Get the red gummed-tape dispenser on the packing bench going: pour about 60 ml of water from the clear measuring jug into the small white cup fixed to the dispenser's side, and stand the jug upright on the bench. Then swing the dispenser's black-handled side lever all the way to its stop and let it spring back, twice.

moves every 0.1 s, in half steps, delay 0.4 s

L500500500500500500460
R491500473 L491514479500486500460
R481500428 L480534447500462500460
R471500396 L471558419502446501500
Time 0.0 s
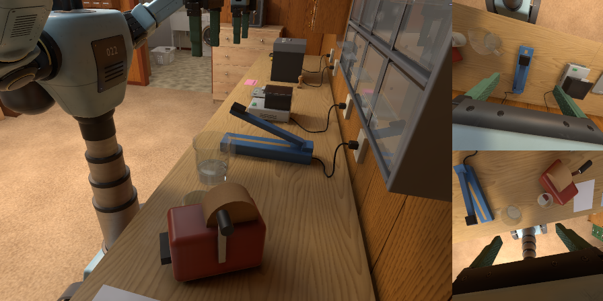C531 R490530407500600500475500403110e439489354 L513535485501600499526500597110e474494548

R468502390e443518430 L469576410502442501500e522490442
R469502394e440518438 L469590417500442500500e523494438
R470500398e443522445 L471594424498444499460e526502437
R469498396e444526449 L471598425498446501470e527510433
R470500392e444528453 L473600426498448501500e527516426
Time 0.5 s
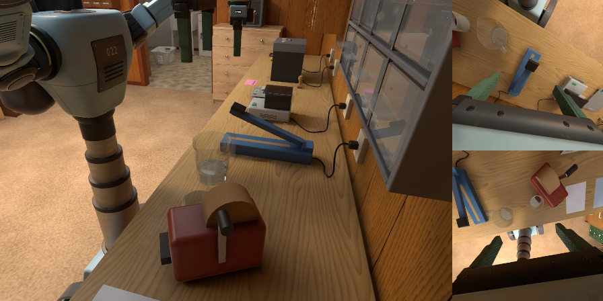C531 R486530391500600500475501403110e433492344 L508545472500600501497499600110e477493542

R476502421e459520468 L474602428498450499500e526522422
R489500466 L477602433498454499500e524528420
L480590445498460499500e518528428
L485574456498468499500e512526441
R502500501 L490548470498480499500e508518463
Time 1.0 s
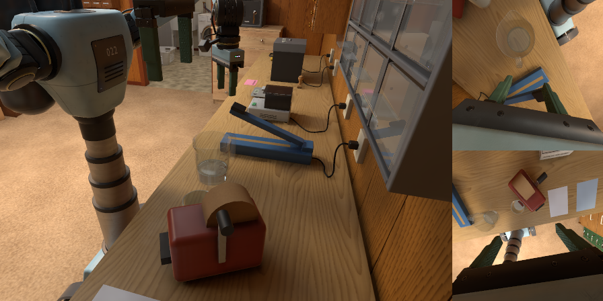C531 R479530363500600501475501403110e417498329 L501571451499600500448499586062e485494523

L496522486498490499500e505510483
L499506496e501502496
R499500502
hold
hold
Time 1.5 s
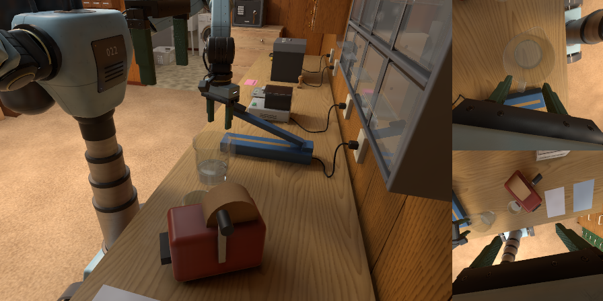C531 R478530361500600500475500403110e415499327 L497590439499600499425500567062e489500505

L503502503
L520520518500502500500
L538540534500506500500
L547550540499508502500
L543552539499506502500e517546530
L533554530500504500500e516552525
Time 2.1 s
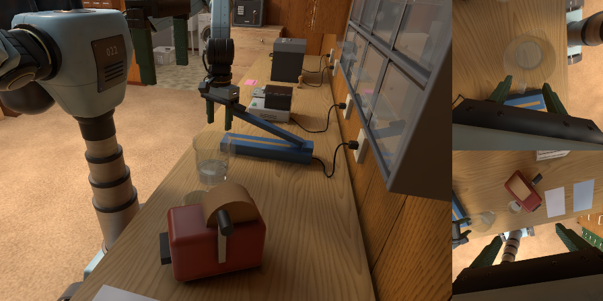C531 R478530361500600500475500403110e415499327 L497591439499600499425500567062e490501505

L521556520501504498500e513548512
L512558510e512552508
L503556503e512554503
L500550500
L498538499
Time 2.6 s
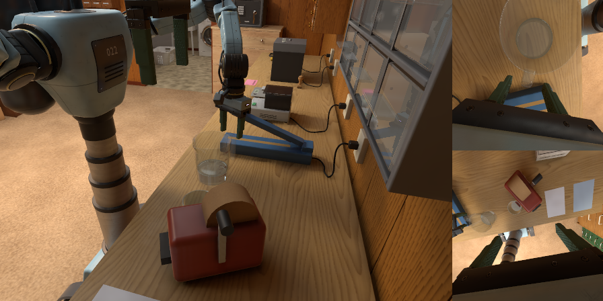C531 R478530361500600500475500403110e415499327 L507603448498600499429500570062e494512512

L498522499
hold
hold
L500500500500500500460
L500500500500500500460
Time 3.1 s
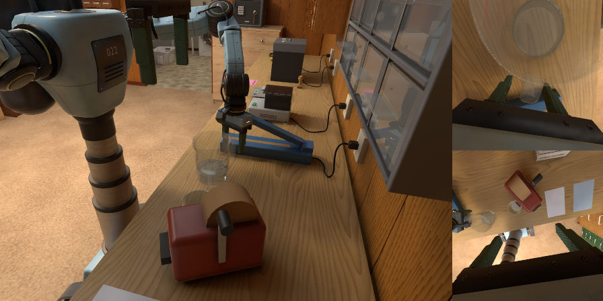C531 R478530361500600500475500403110e415499327 L508617450499600499430500571062e496523513

L500500500500500500460
L500500500500500500460
L500500500500500500471
hold
hold
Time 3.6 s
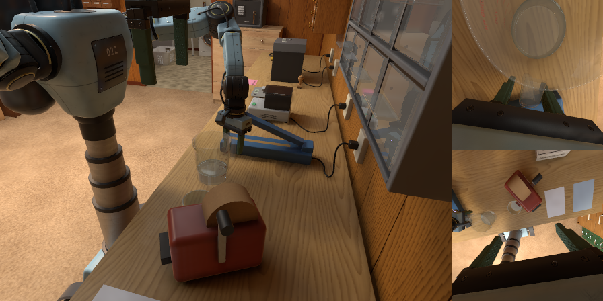C531 R478530361500600500475500403110e415499327 L508618450499600499430500571043e496524512

hold
L501492498
L502484492
L504480478499504502500
L507482467498506501500
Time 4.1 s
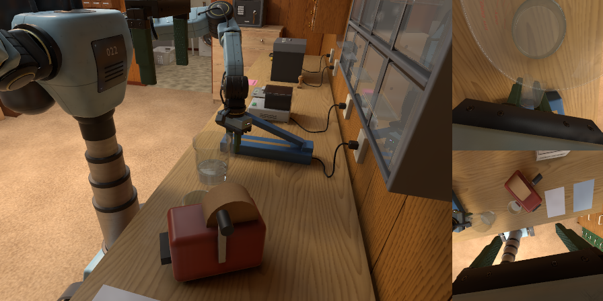C531 R478530361500600500475500403110e415499327 L508618450499600499430500571022e496524512

L509488453498508501500
L512494443497510503500
L511502447497510503500
L509510461498506501500
L504514476498504501500
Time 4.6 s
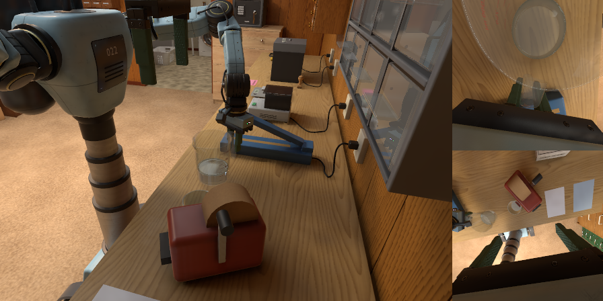C531 R478530361500600500475500403110e415499327 L509615446500600500431500573022e496523509

L501514488
L499508496
hold
hold
L500502500502500501528
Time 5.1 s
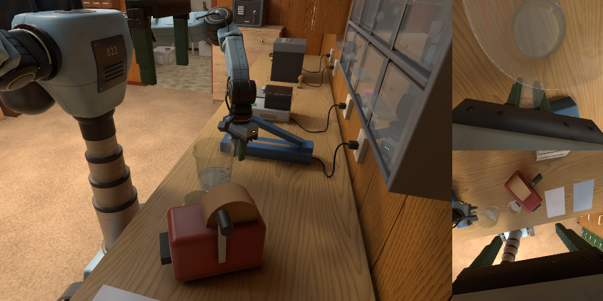C531 R478530361500600500475500403110e415499327 L512617434499600500437500577022e496528499

hold
hold
L499500502500500500500
L498500499497500503500
L495498496487500517500
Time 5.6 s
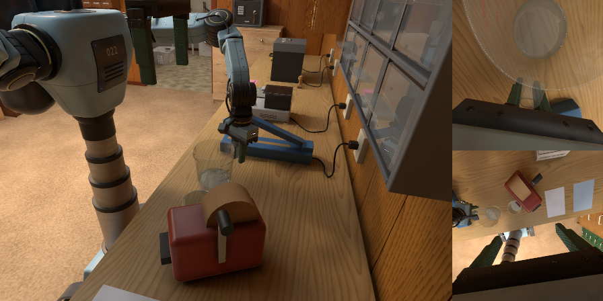C531 R478530361500600500475500403110e415499327 L512618434499600499437500578027e496529498

L490496493474500534500
L488494492468500541500
L488492490465500542500
L489492489465500542500
L488490490465500542500
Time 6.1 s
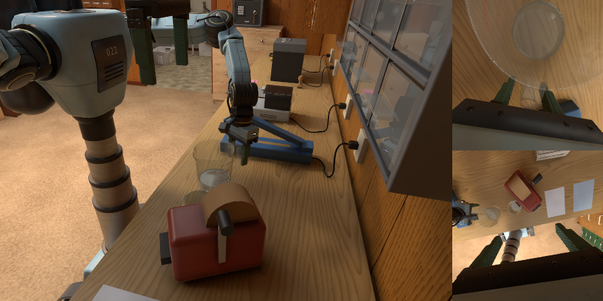C531 R478530361500600500475500403110e415499327 L511618433490599493437500578050e497533503

L490488491468498541500
L490488493471498536500
L493494496481500524500
L497498497490500512500
hold
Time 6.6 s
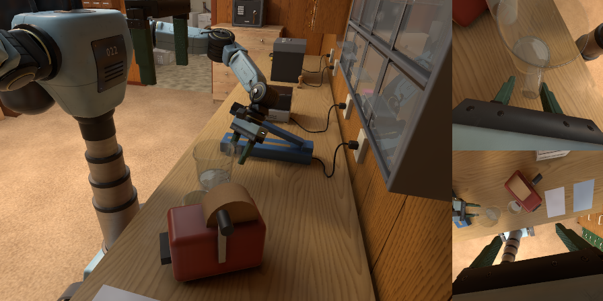C531 R478530361500600500475500403110e415499327 L509616431457583465437500578050e496546511

hold
hold
L495506496
L490512493
L486516490500498500500
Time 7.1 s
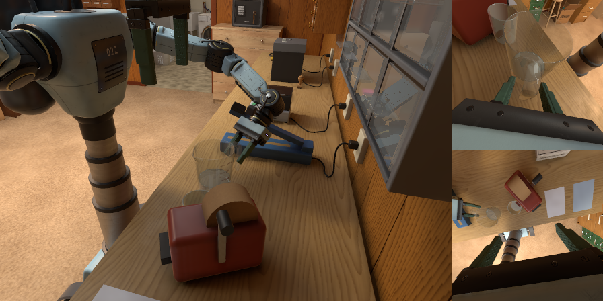C531 R478530361500600500475500403110e415499327 L507614430443568453437500577050e494554511

L488516490
L493510494
hold
hold
L500500500500500500460
L500500500500500500460
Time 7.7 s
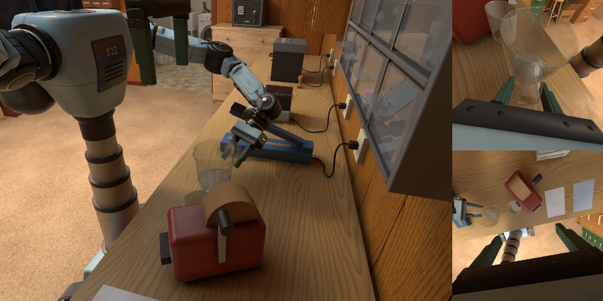C531 R478530361500600500475500403110e415499327 L505617428443568453436500577050e494555511

L500500500500500500460
L500500500500500500472
hold
hold
hold
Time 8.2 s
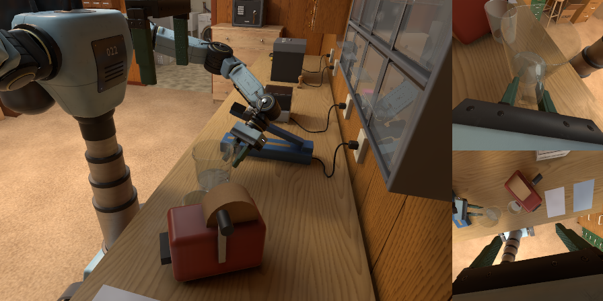C531 R478530361500600500475500403110e415499327 L505617428444568453436500577022e494556510

hold
L500484500e503484503
L500468500
L503442497498496499500
L503426497500492500500
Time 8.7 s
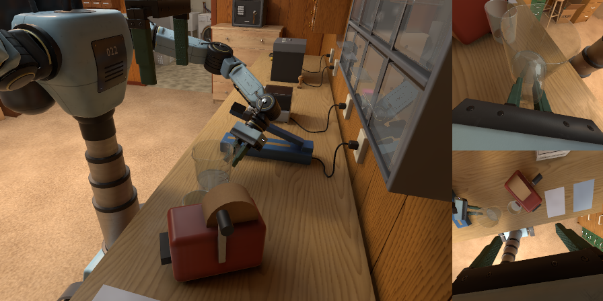C531 R478530361500600500475500403110e415499327 L505617428444568453436500577022e494556510

L505420495511486489500
L504426495523480477500
L501440490529476471500
L498456485533476472500e499398473
L496470478537478473500e493404442
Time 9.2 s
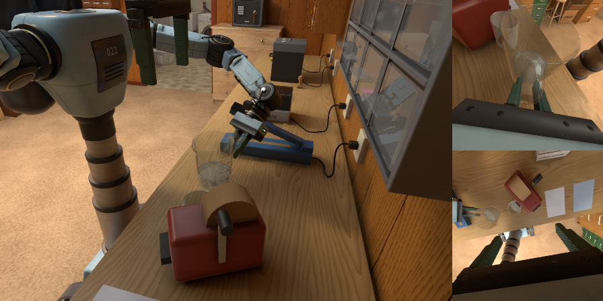C531 R478530361500600500475500403110e415499327 L505607427446569452434500575022e495548514

L497476472539480473500e487418422
L496482468536482475500e481436405
L496486463536484477500e472450399
L496490463531488479500e470468400
L495492465528494483500e470486413
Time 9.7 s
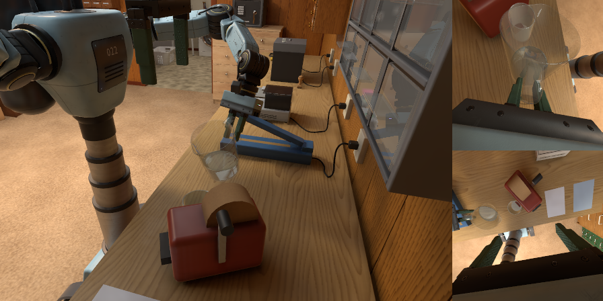C531 R478530361500600500475500403110e415499327 L505593424476592468420500559022e496522509

L495494472522496487500e473496426
L496494476517498490500e475500439
L498494485508500494500e487502465
Le498502491
L500498500498500499500
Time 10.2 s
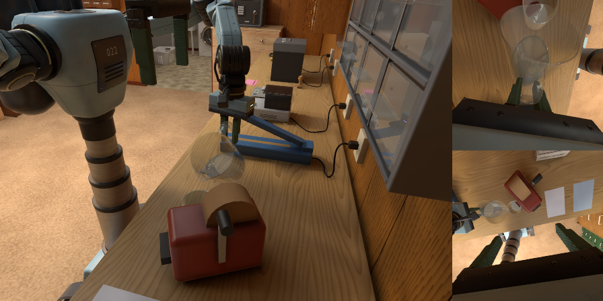C531 R478530361500600500475500403110e415499327 L504591415499600499413500549022e489511484

hold
L500498500500500500500
hold
L500498500500500500500
hold
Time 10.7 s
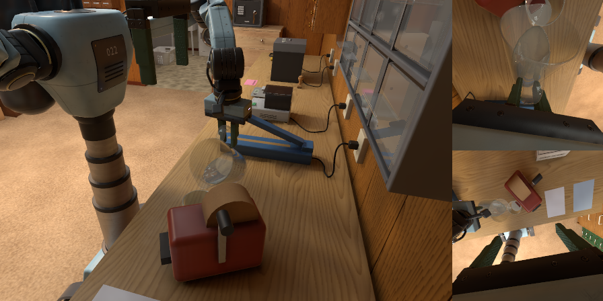C531 R478530361500600500475500403110e415499327 L504590411504600508412500548022e486511476

hold
hold
hold
hold
hold
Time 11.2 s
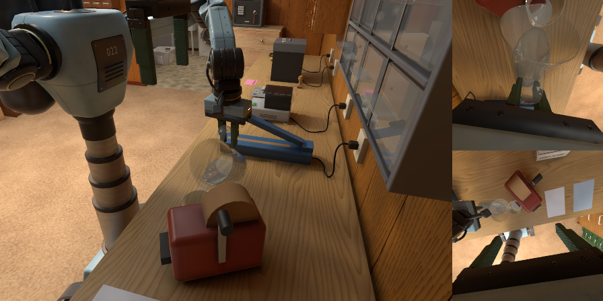C531 R478530361500600500475500403110e415499327 L504591411504600508412500548022e486511475

hold
hold
hold
hold
hold
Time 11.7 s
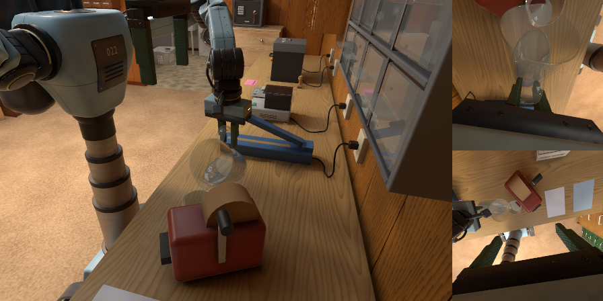C531 R478530361500600500475500403110e415499327 L504591411504600508412500548022e486511475

hold
hold
hold
hold
L495484495510500494500
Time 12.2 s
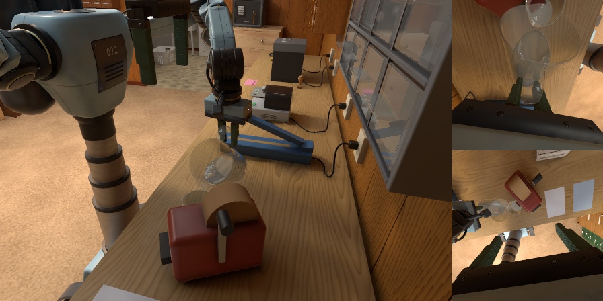C531 R478530361500600500475500403110e415499327 L504591411504600508412500548022e486511475

L493472488520500489500
L491470481523500486500e469502448
L490476483520500489500e476514458
L493482490515500492500e484516469
L496486493510500494500e487510478
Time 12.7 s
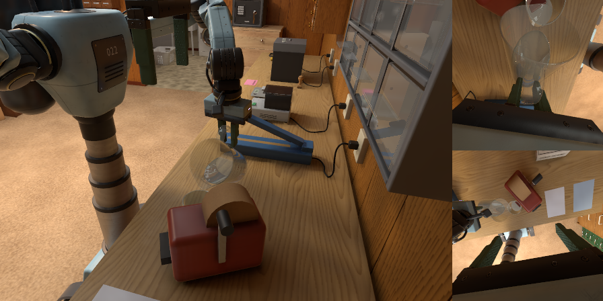C531 R478530361500600500475500403110e415499327 L503589411507599514412500548022e482510470

L497490495e494504486
hold
L500498500
hold
hold
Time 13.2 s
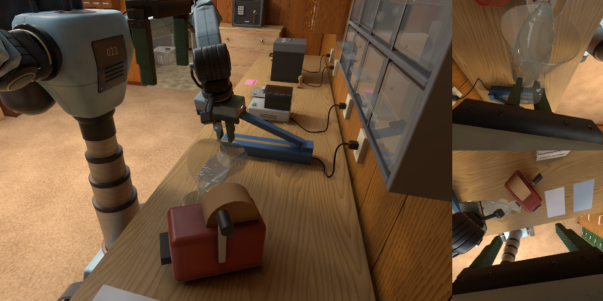C531 R478530361500600500475500403110e415499327 L502584408515595528412500547022e478513463

hold
hold
hold
hold
hold
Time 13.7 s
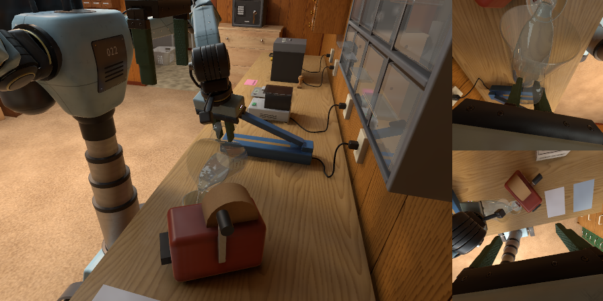C531 R478530361500600500475500403110e415499327 L501584407515595528412500548022e478513462

hold
hold
hold
hold
L500498500501500498500
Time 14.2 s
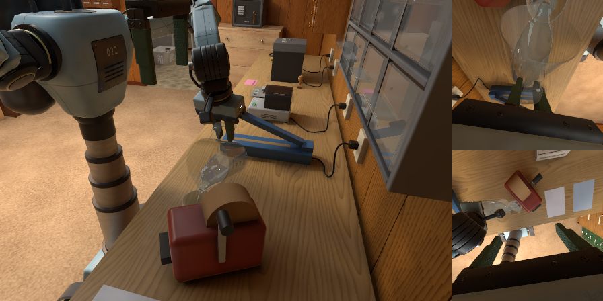C531 R478530361500600500475500403110e415499327 L501584407515595528412500548022e478513462

L499500502500500500500
L504512507490500507500e525510530
L510522515478500513500
L511528522473500515500
L507526519475500514500
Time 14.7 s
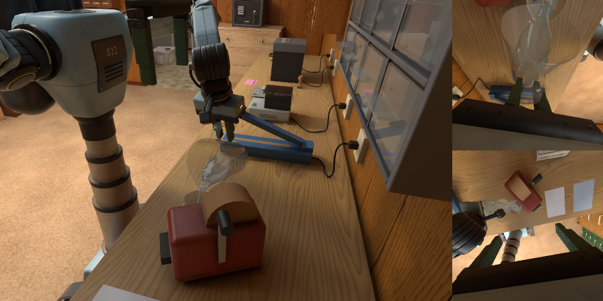C531 R478530361500600500475500403110e415499327 L502584407516595528412500547022e478513462

L502516509485500508500
L499504502
L500498500499500502500
L500498500
hold
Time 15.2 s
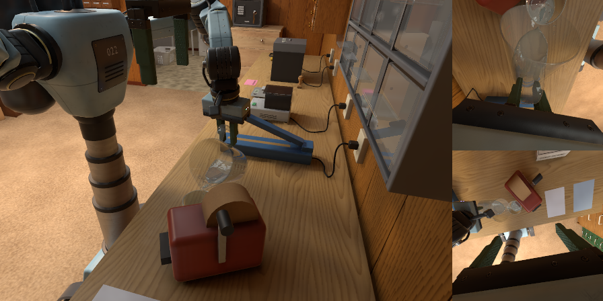C531 R478530361500600500475500403110e415499327 L504590411506599509412501548022e488516477

hold
hold
hold
hold
hold
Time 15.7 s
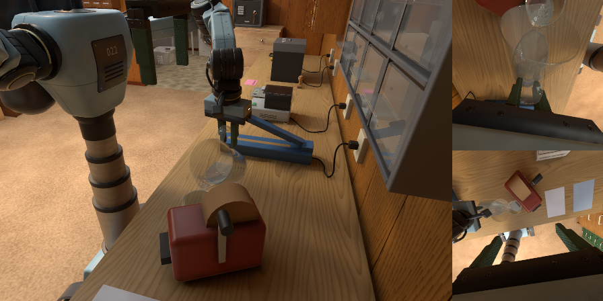C531 R478530361500600500475500403110e415499327 L504590411505600508412500548022e488516477

hold
hold
hold
hold
hold
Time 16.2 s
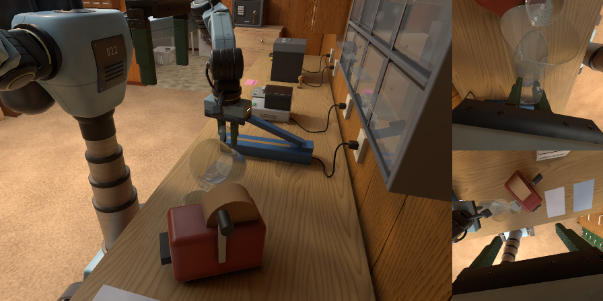C531 R478530361500600500475500403110e415499327 L504591411505600509412500548022e488516477

hold
hold
hold
hold
hold
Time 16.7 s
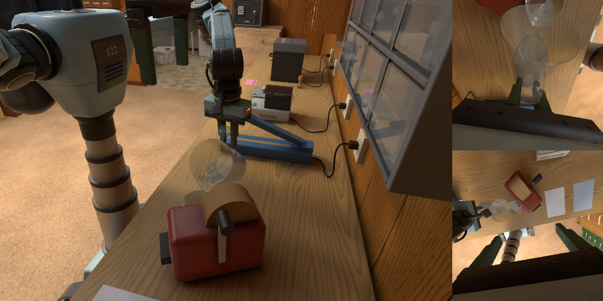C531 R478530361500600500475500403110e415499327 L504590411505600509412500548022e488516477

hold
hold
hold
hold
hold
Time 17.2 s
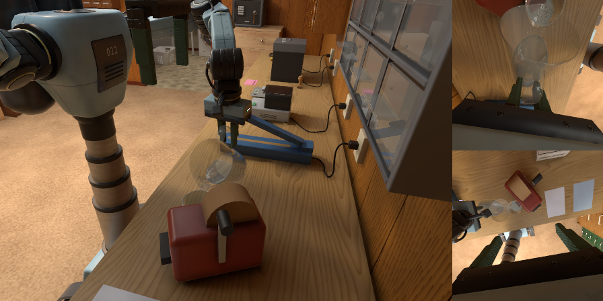C531 R478530361500600500475500403110e415499327 L504590411505600509412500548022e488516477

hold
L503500519483502508500
L506504539468504518500
L508506552458508526500
L505508549454514531500
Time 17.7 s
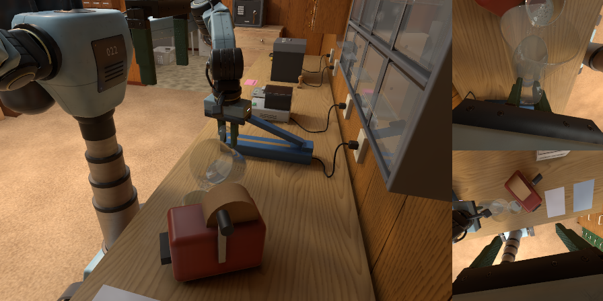C531 R478530361500600500475500403110e415499327 L504590411505600509412500548022e488516477

L503512540452520532500
L505520533453524535500
L503530526457526536500
L501544519459526536500
L499564510466526532500
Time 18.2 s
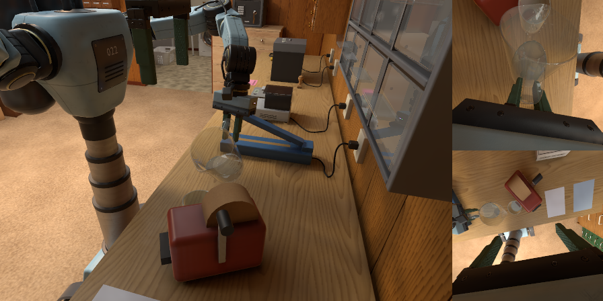C531 R478530361500600500475500403110e415499327 L505592420487597480415500553022e496522502

L496580505475522524500
L493574502486514513500
L496554501
L498536501
L498526499
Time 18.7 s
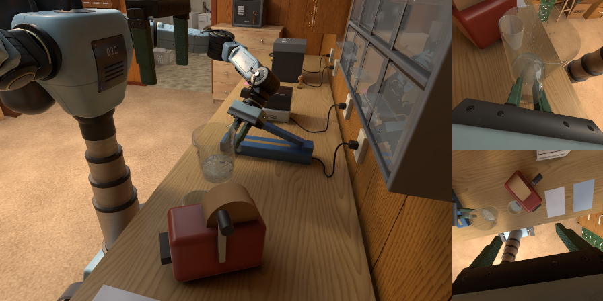C531 R478530361500600500475500403110e415499327 L506603427451573453431500572022e495548516

L500512500
hold
L499500502502500501500
hold
hold
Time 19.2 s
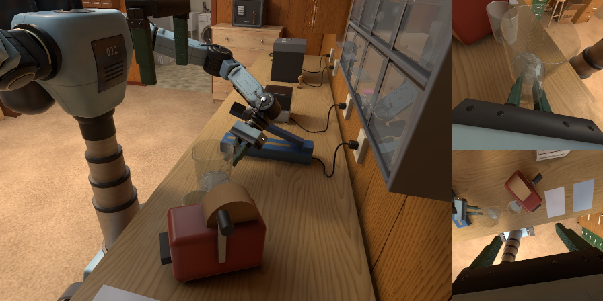C531 R478530361500600500475500403110e415499327 L505617427444568452435501576022e493558511

hold
hold
hold
R505508495501528502460 L499502502502500501530
R510516493503558505460
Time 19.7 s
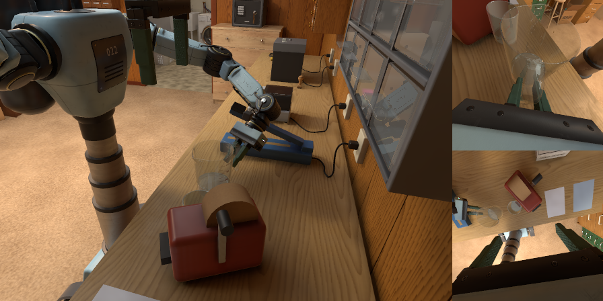C531 R478530361500600500475500403110e415499327 L505617427444567452435501576022e493558511

R515526490506580510460
R518536488509590511460e506508500
R520544489515596513460e501510496
R521548491520598512460e494516490 L502496501500500500540
R523554492523598508460 L512478508500500500540
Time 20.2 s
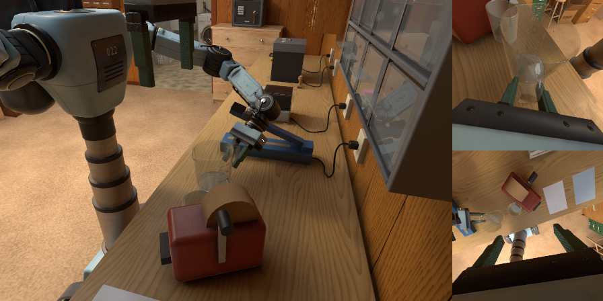C531 R479531360499600501455500411095e416499327 L505618427444568452435500576043e493559511

R524558490526598503460 L522456517500500500540e509470511
R525560490528598497460 L522438519500500500530
R527564491529596493470 L517428515
R532566488530596488500e440542469 L516422511
R533568484528596481500 L516420511
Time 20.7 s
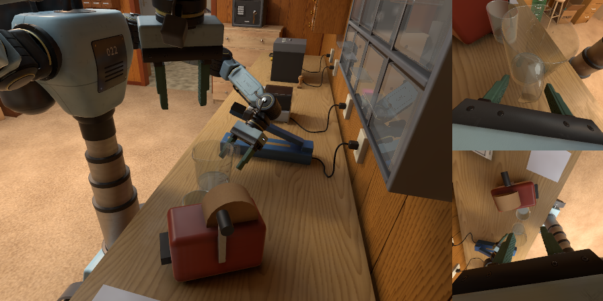C531 R485544358496598520402500479045e416504326 L506616428444568452435500576080e493557512

R532564482523592475500 L513422512
R530562481520586472500 L511428511
R525552484515572475500 L507454506
R520540487510554478500
R512522493504532485500
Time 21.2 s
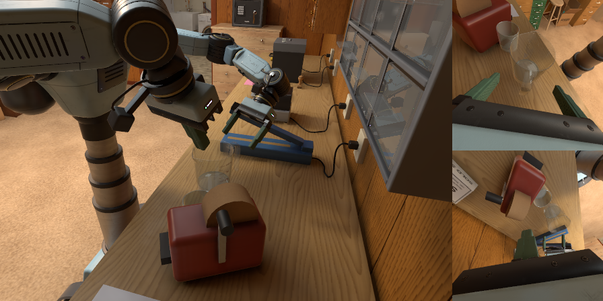C531 R493561354531588535424501565000e403515317 L511596432444568452435500576110e495547516

R505510497502514492500 L500500500
hold
hold
hold
R510510470500504500500
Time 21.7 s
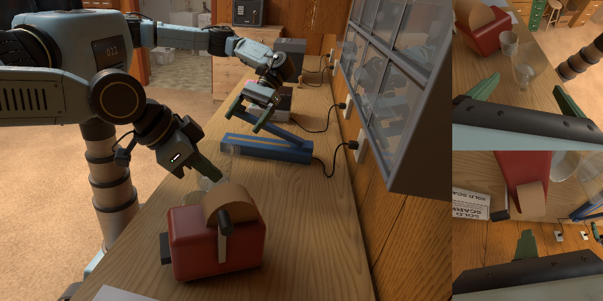C531 R499574350564575518472500596000e394523314 L512586434444568452435500576110e496542518

R523522440500508500500
R528534435
R527540447
R532544474
R534542497
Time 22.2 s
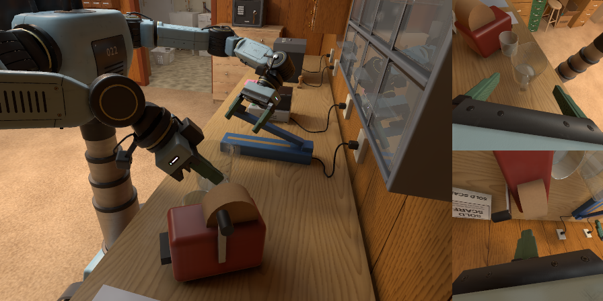C531 R500575348565574517475500597000e394523314 L512586434444568452435500576110e496542518

R508534500
R471522494
R435520486
R416532483
R414546482
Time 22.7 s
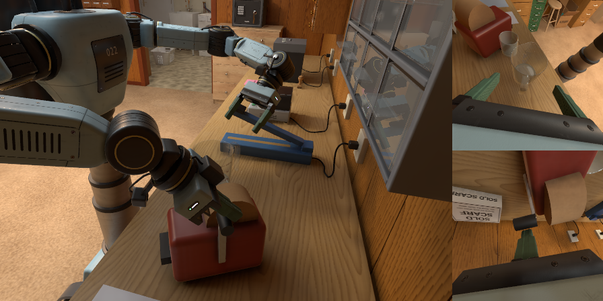C531 R509586338565574515477500597000e401526315 L512586434444568452435500576110e496542518

R419556484
R437554487
R453550491
R468542495
R480532497
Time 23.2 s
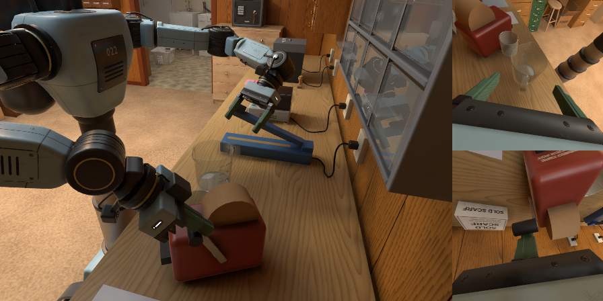C531 R493592334566574515477500597000e386531313 L512586434444568452435500576110e496542518

R488520499
hold
hold
L501500498
hold
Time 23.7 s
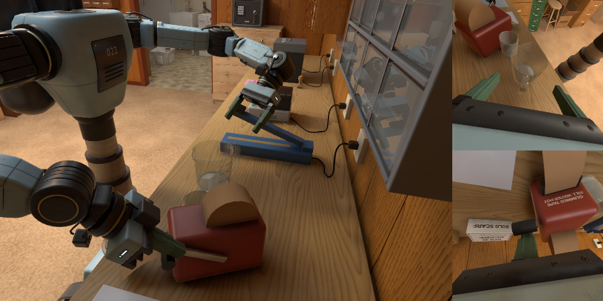C531 R483602332566573515477500597000e377535314 L512586434444568452435500576110e496542518

hold
hold
hold
hold
R497506497
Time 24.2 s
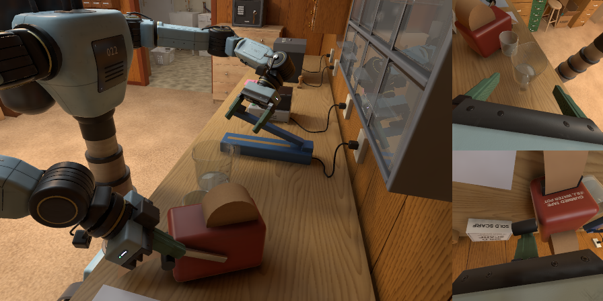C531 R483602332567573515477501597000e377535314 L512586434444568452435500576110e496542517

R501498488
R510490455
R512478428
R502452442
R500424479
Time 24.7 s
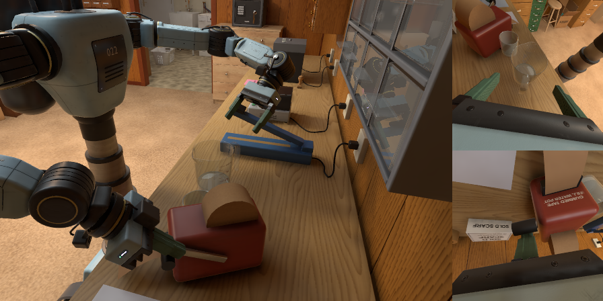C531 R483602332566573515477500597000e377535314 L512586434444568452435500576110e496542517

R533418522
R572432547
R599460563
R598486567
R579514553
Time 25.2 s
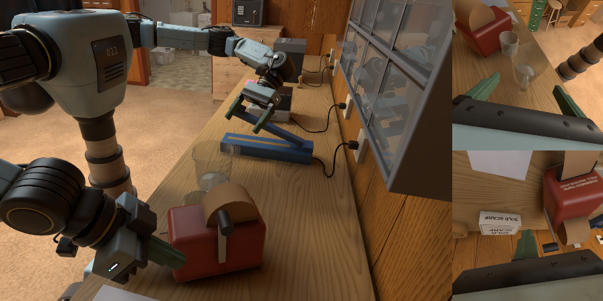C531 R485591321565574515478500597000e376534314 L512586434444568452435500576110e496542517

R550532530
R506534508
R466524495e474506495
R435520486
R416534483
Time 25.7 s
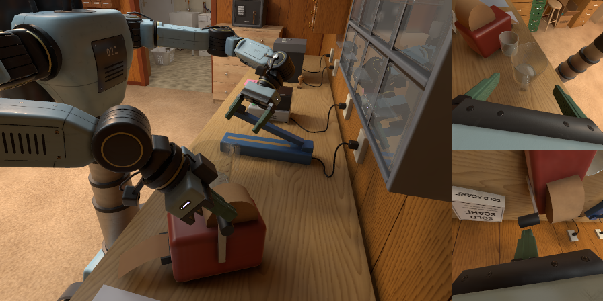C531 R507583336565574515477500597000e398528314 L512586434444568452435500576110e496542517

R414548482
R421558484
R437556487
R453552491
R469542493
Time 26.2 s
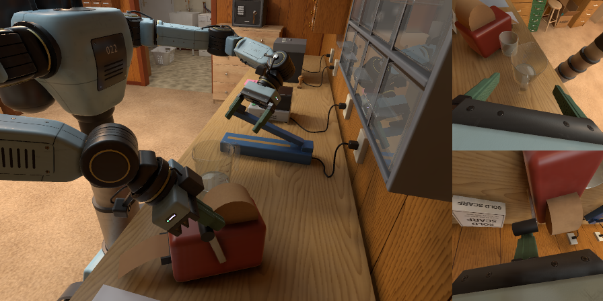C531 R496590335566573515478500597000e386532313 L512586434444568452435500576110e496542517

R478534496
R487520496
hold
hold
hold
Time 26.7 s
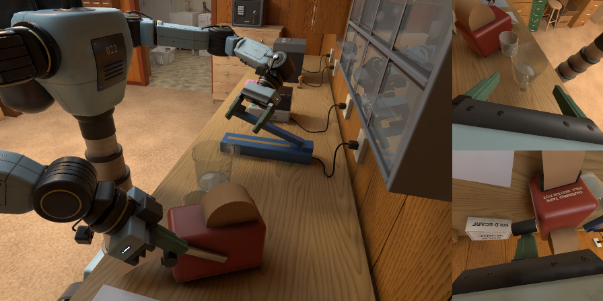C531 R484601332566573515477500597000e377535313 L512586434444568452435500576110e496542517

R497506495
R502498486
R508488455
R506478425499500502540
R474446428499500502540
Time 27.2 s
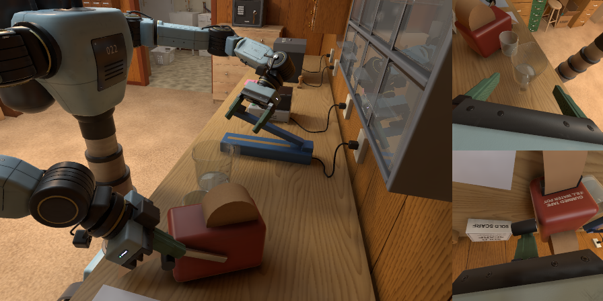C531 R483602332567573515477500597000e377535314 L512586434444568452435500576110e496542517

R443414451499502502540
R452392480500500500540
R477396494500500500540
R494436498500500500540
R498478499500500500540
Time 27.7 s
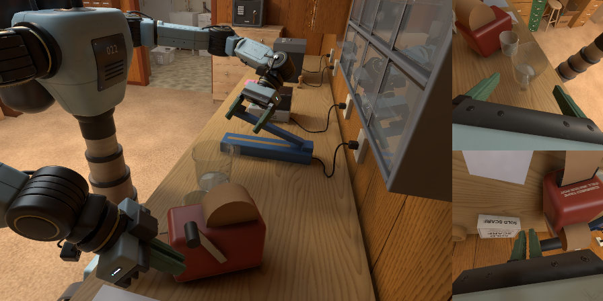C531 R483596320565574515477500597015e374535314 L513586434444568452435500576110e496542517

R500498500500500500538
hold
hold
hold
hold
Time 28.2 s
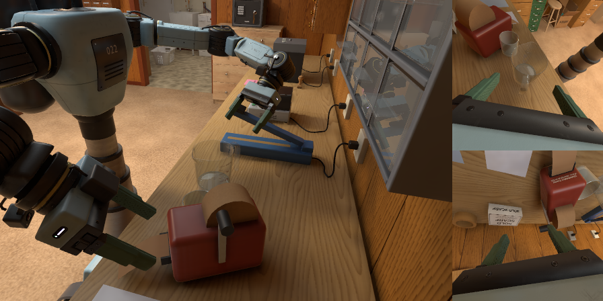C531 R476576317565574515478500598087e365535316 L512586434444568452435500576110e496542517

hold
hold
hold
hold
hold
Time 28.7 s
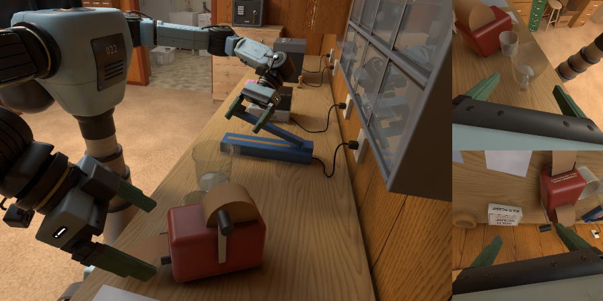C531 R476576317565574515478500598110e365535316 L512586434444568452435500576110e496542517

hold
hold
hold
hold
hold
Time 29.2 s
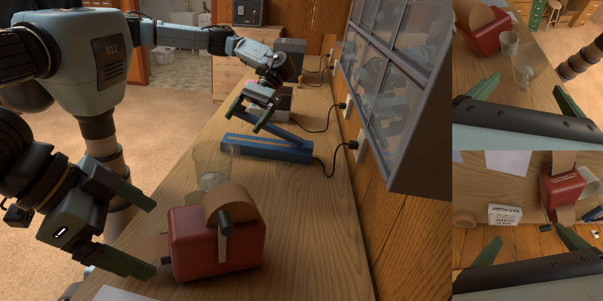C531 R476576317565574515478500598110e365535316 L512586434444568452435500576110e496542517

hold
hold
hold
hold
hold
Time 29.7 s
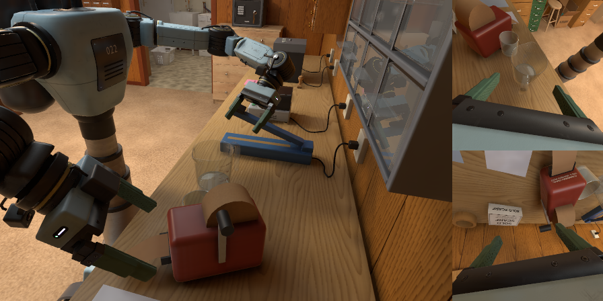C531 R476576317565574515478500598110e365535316 L512586434444568452435500576110e496542517

done
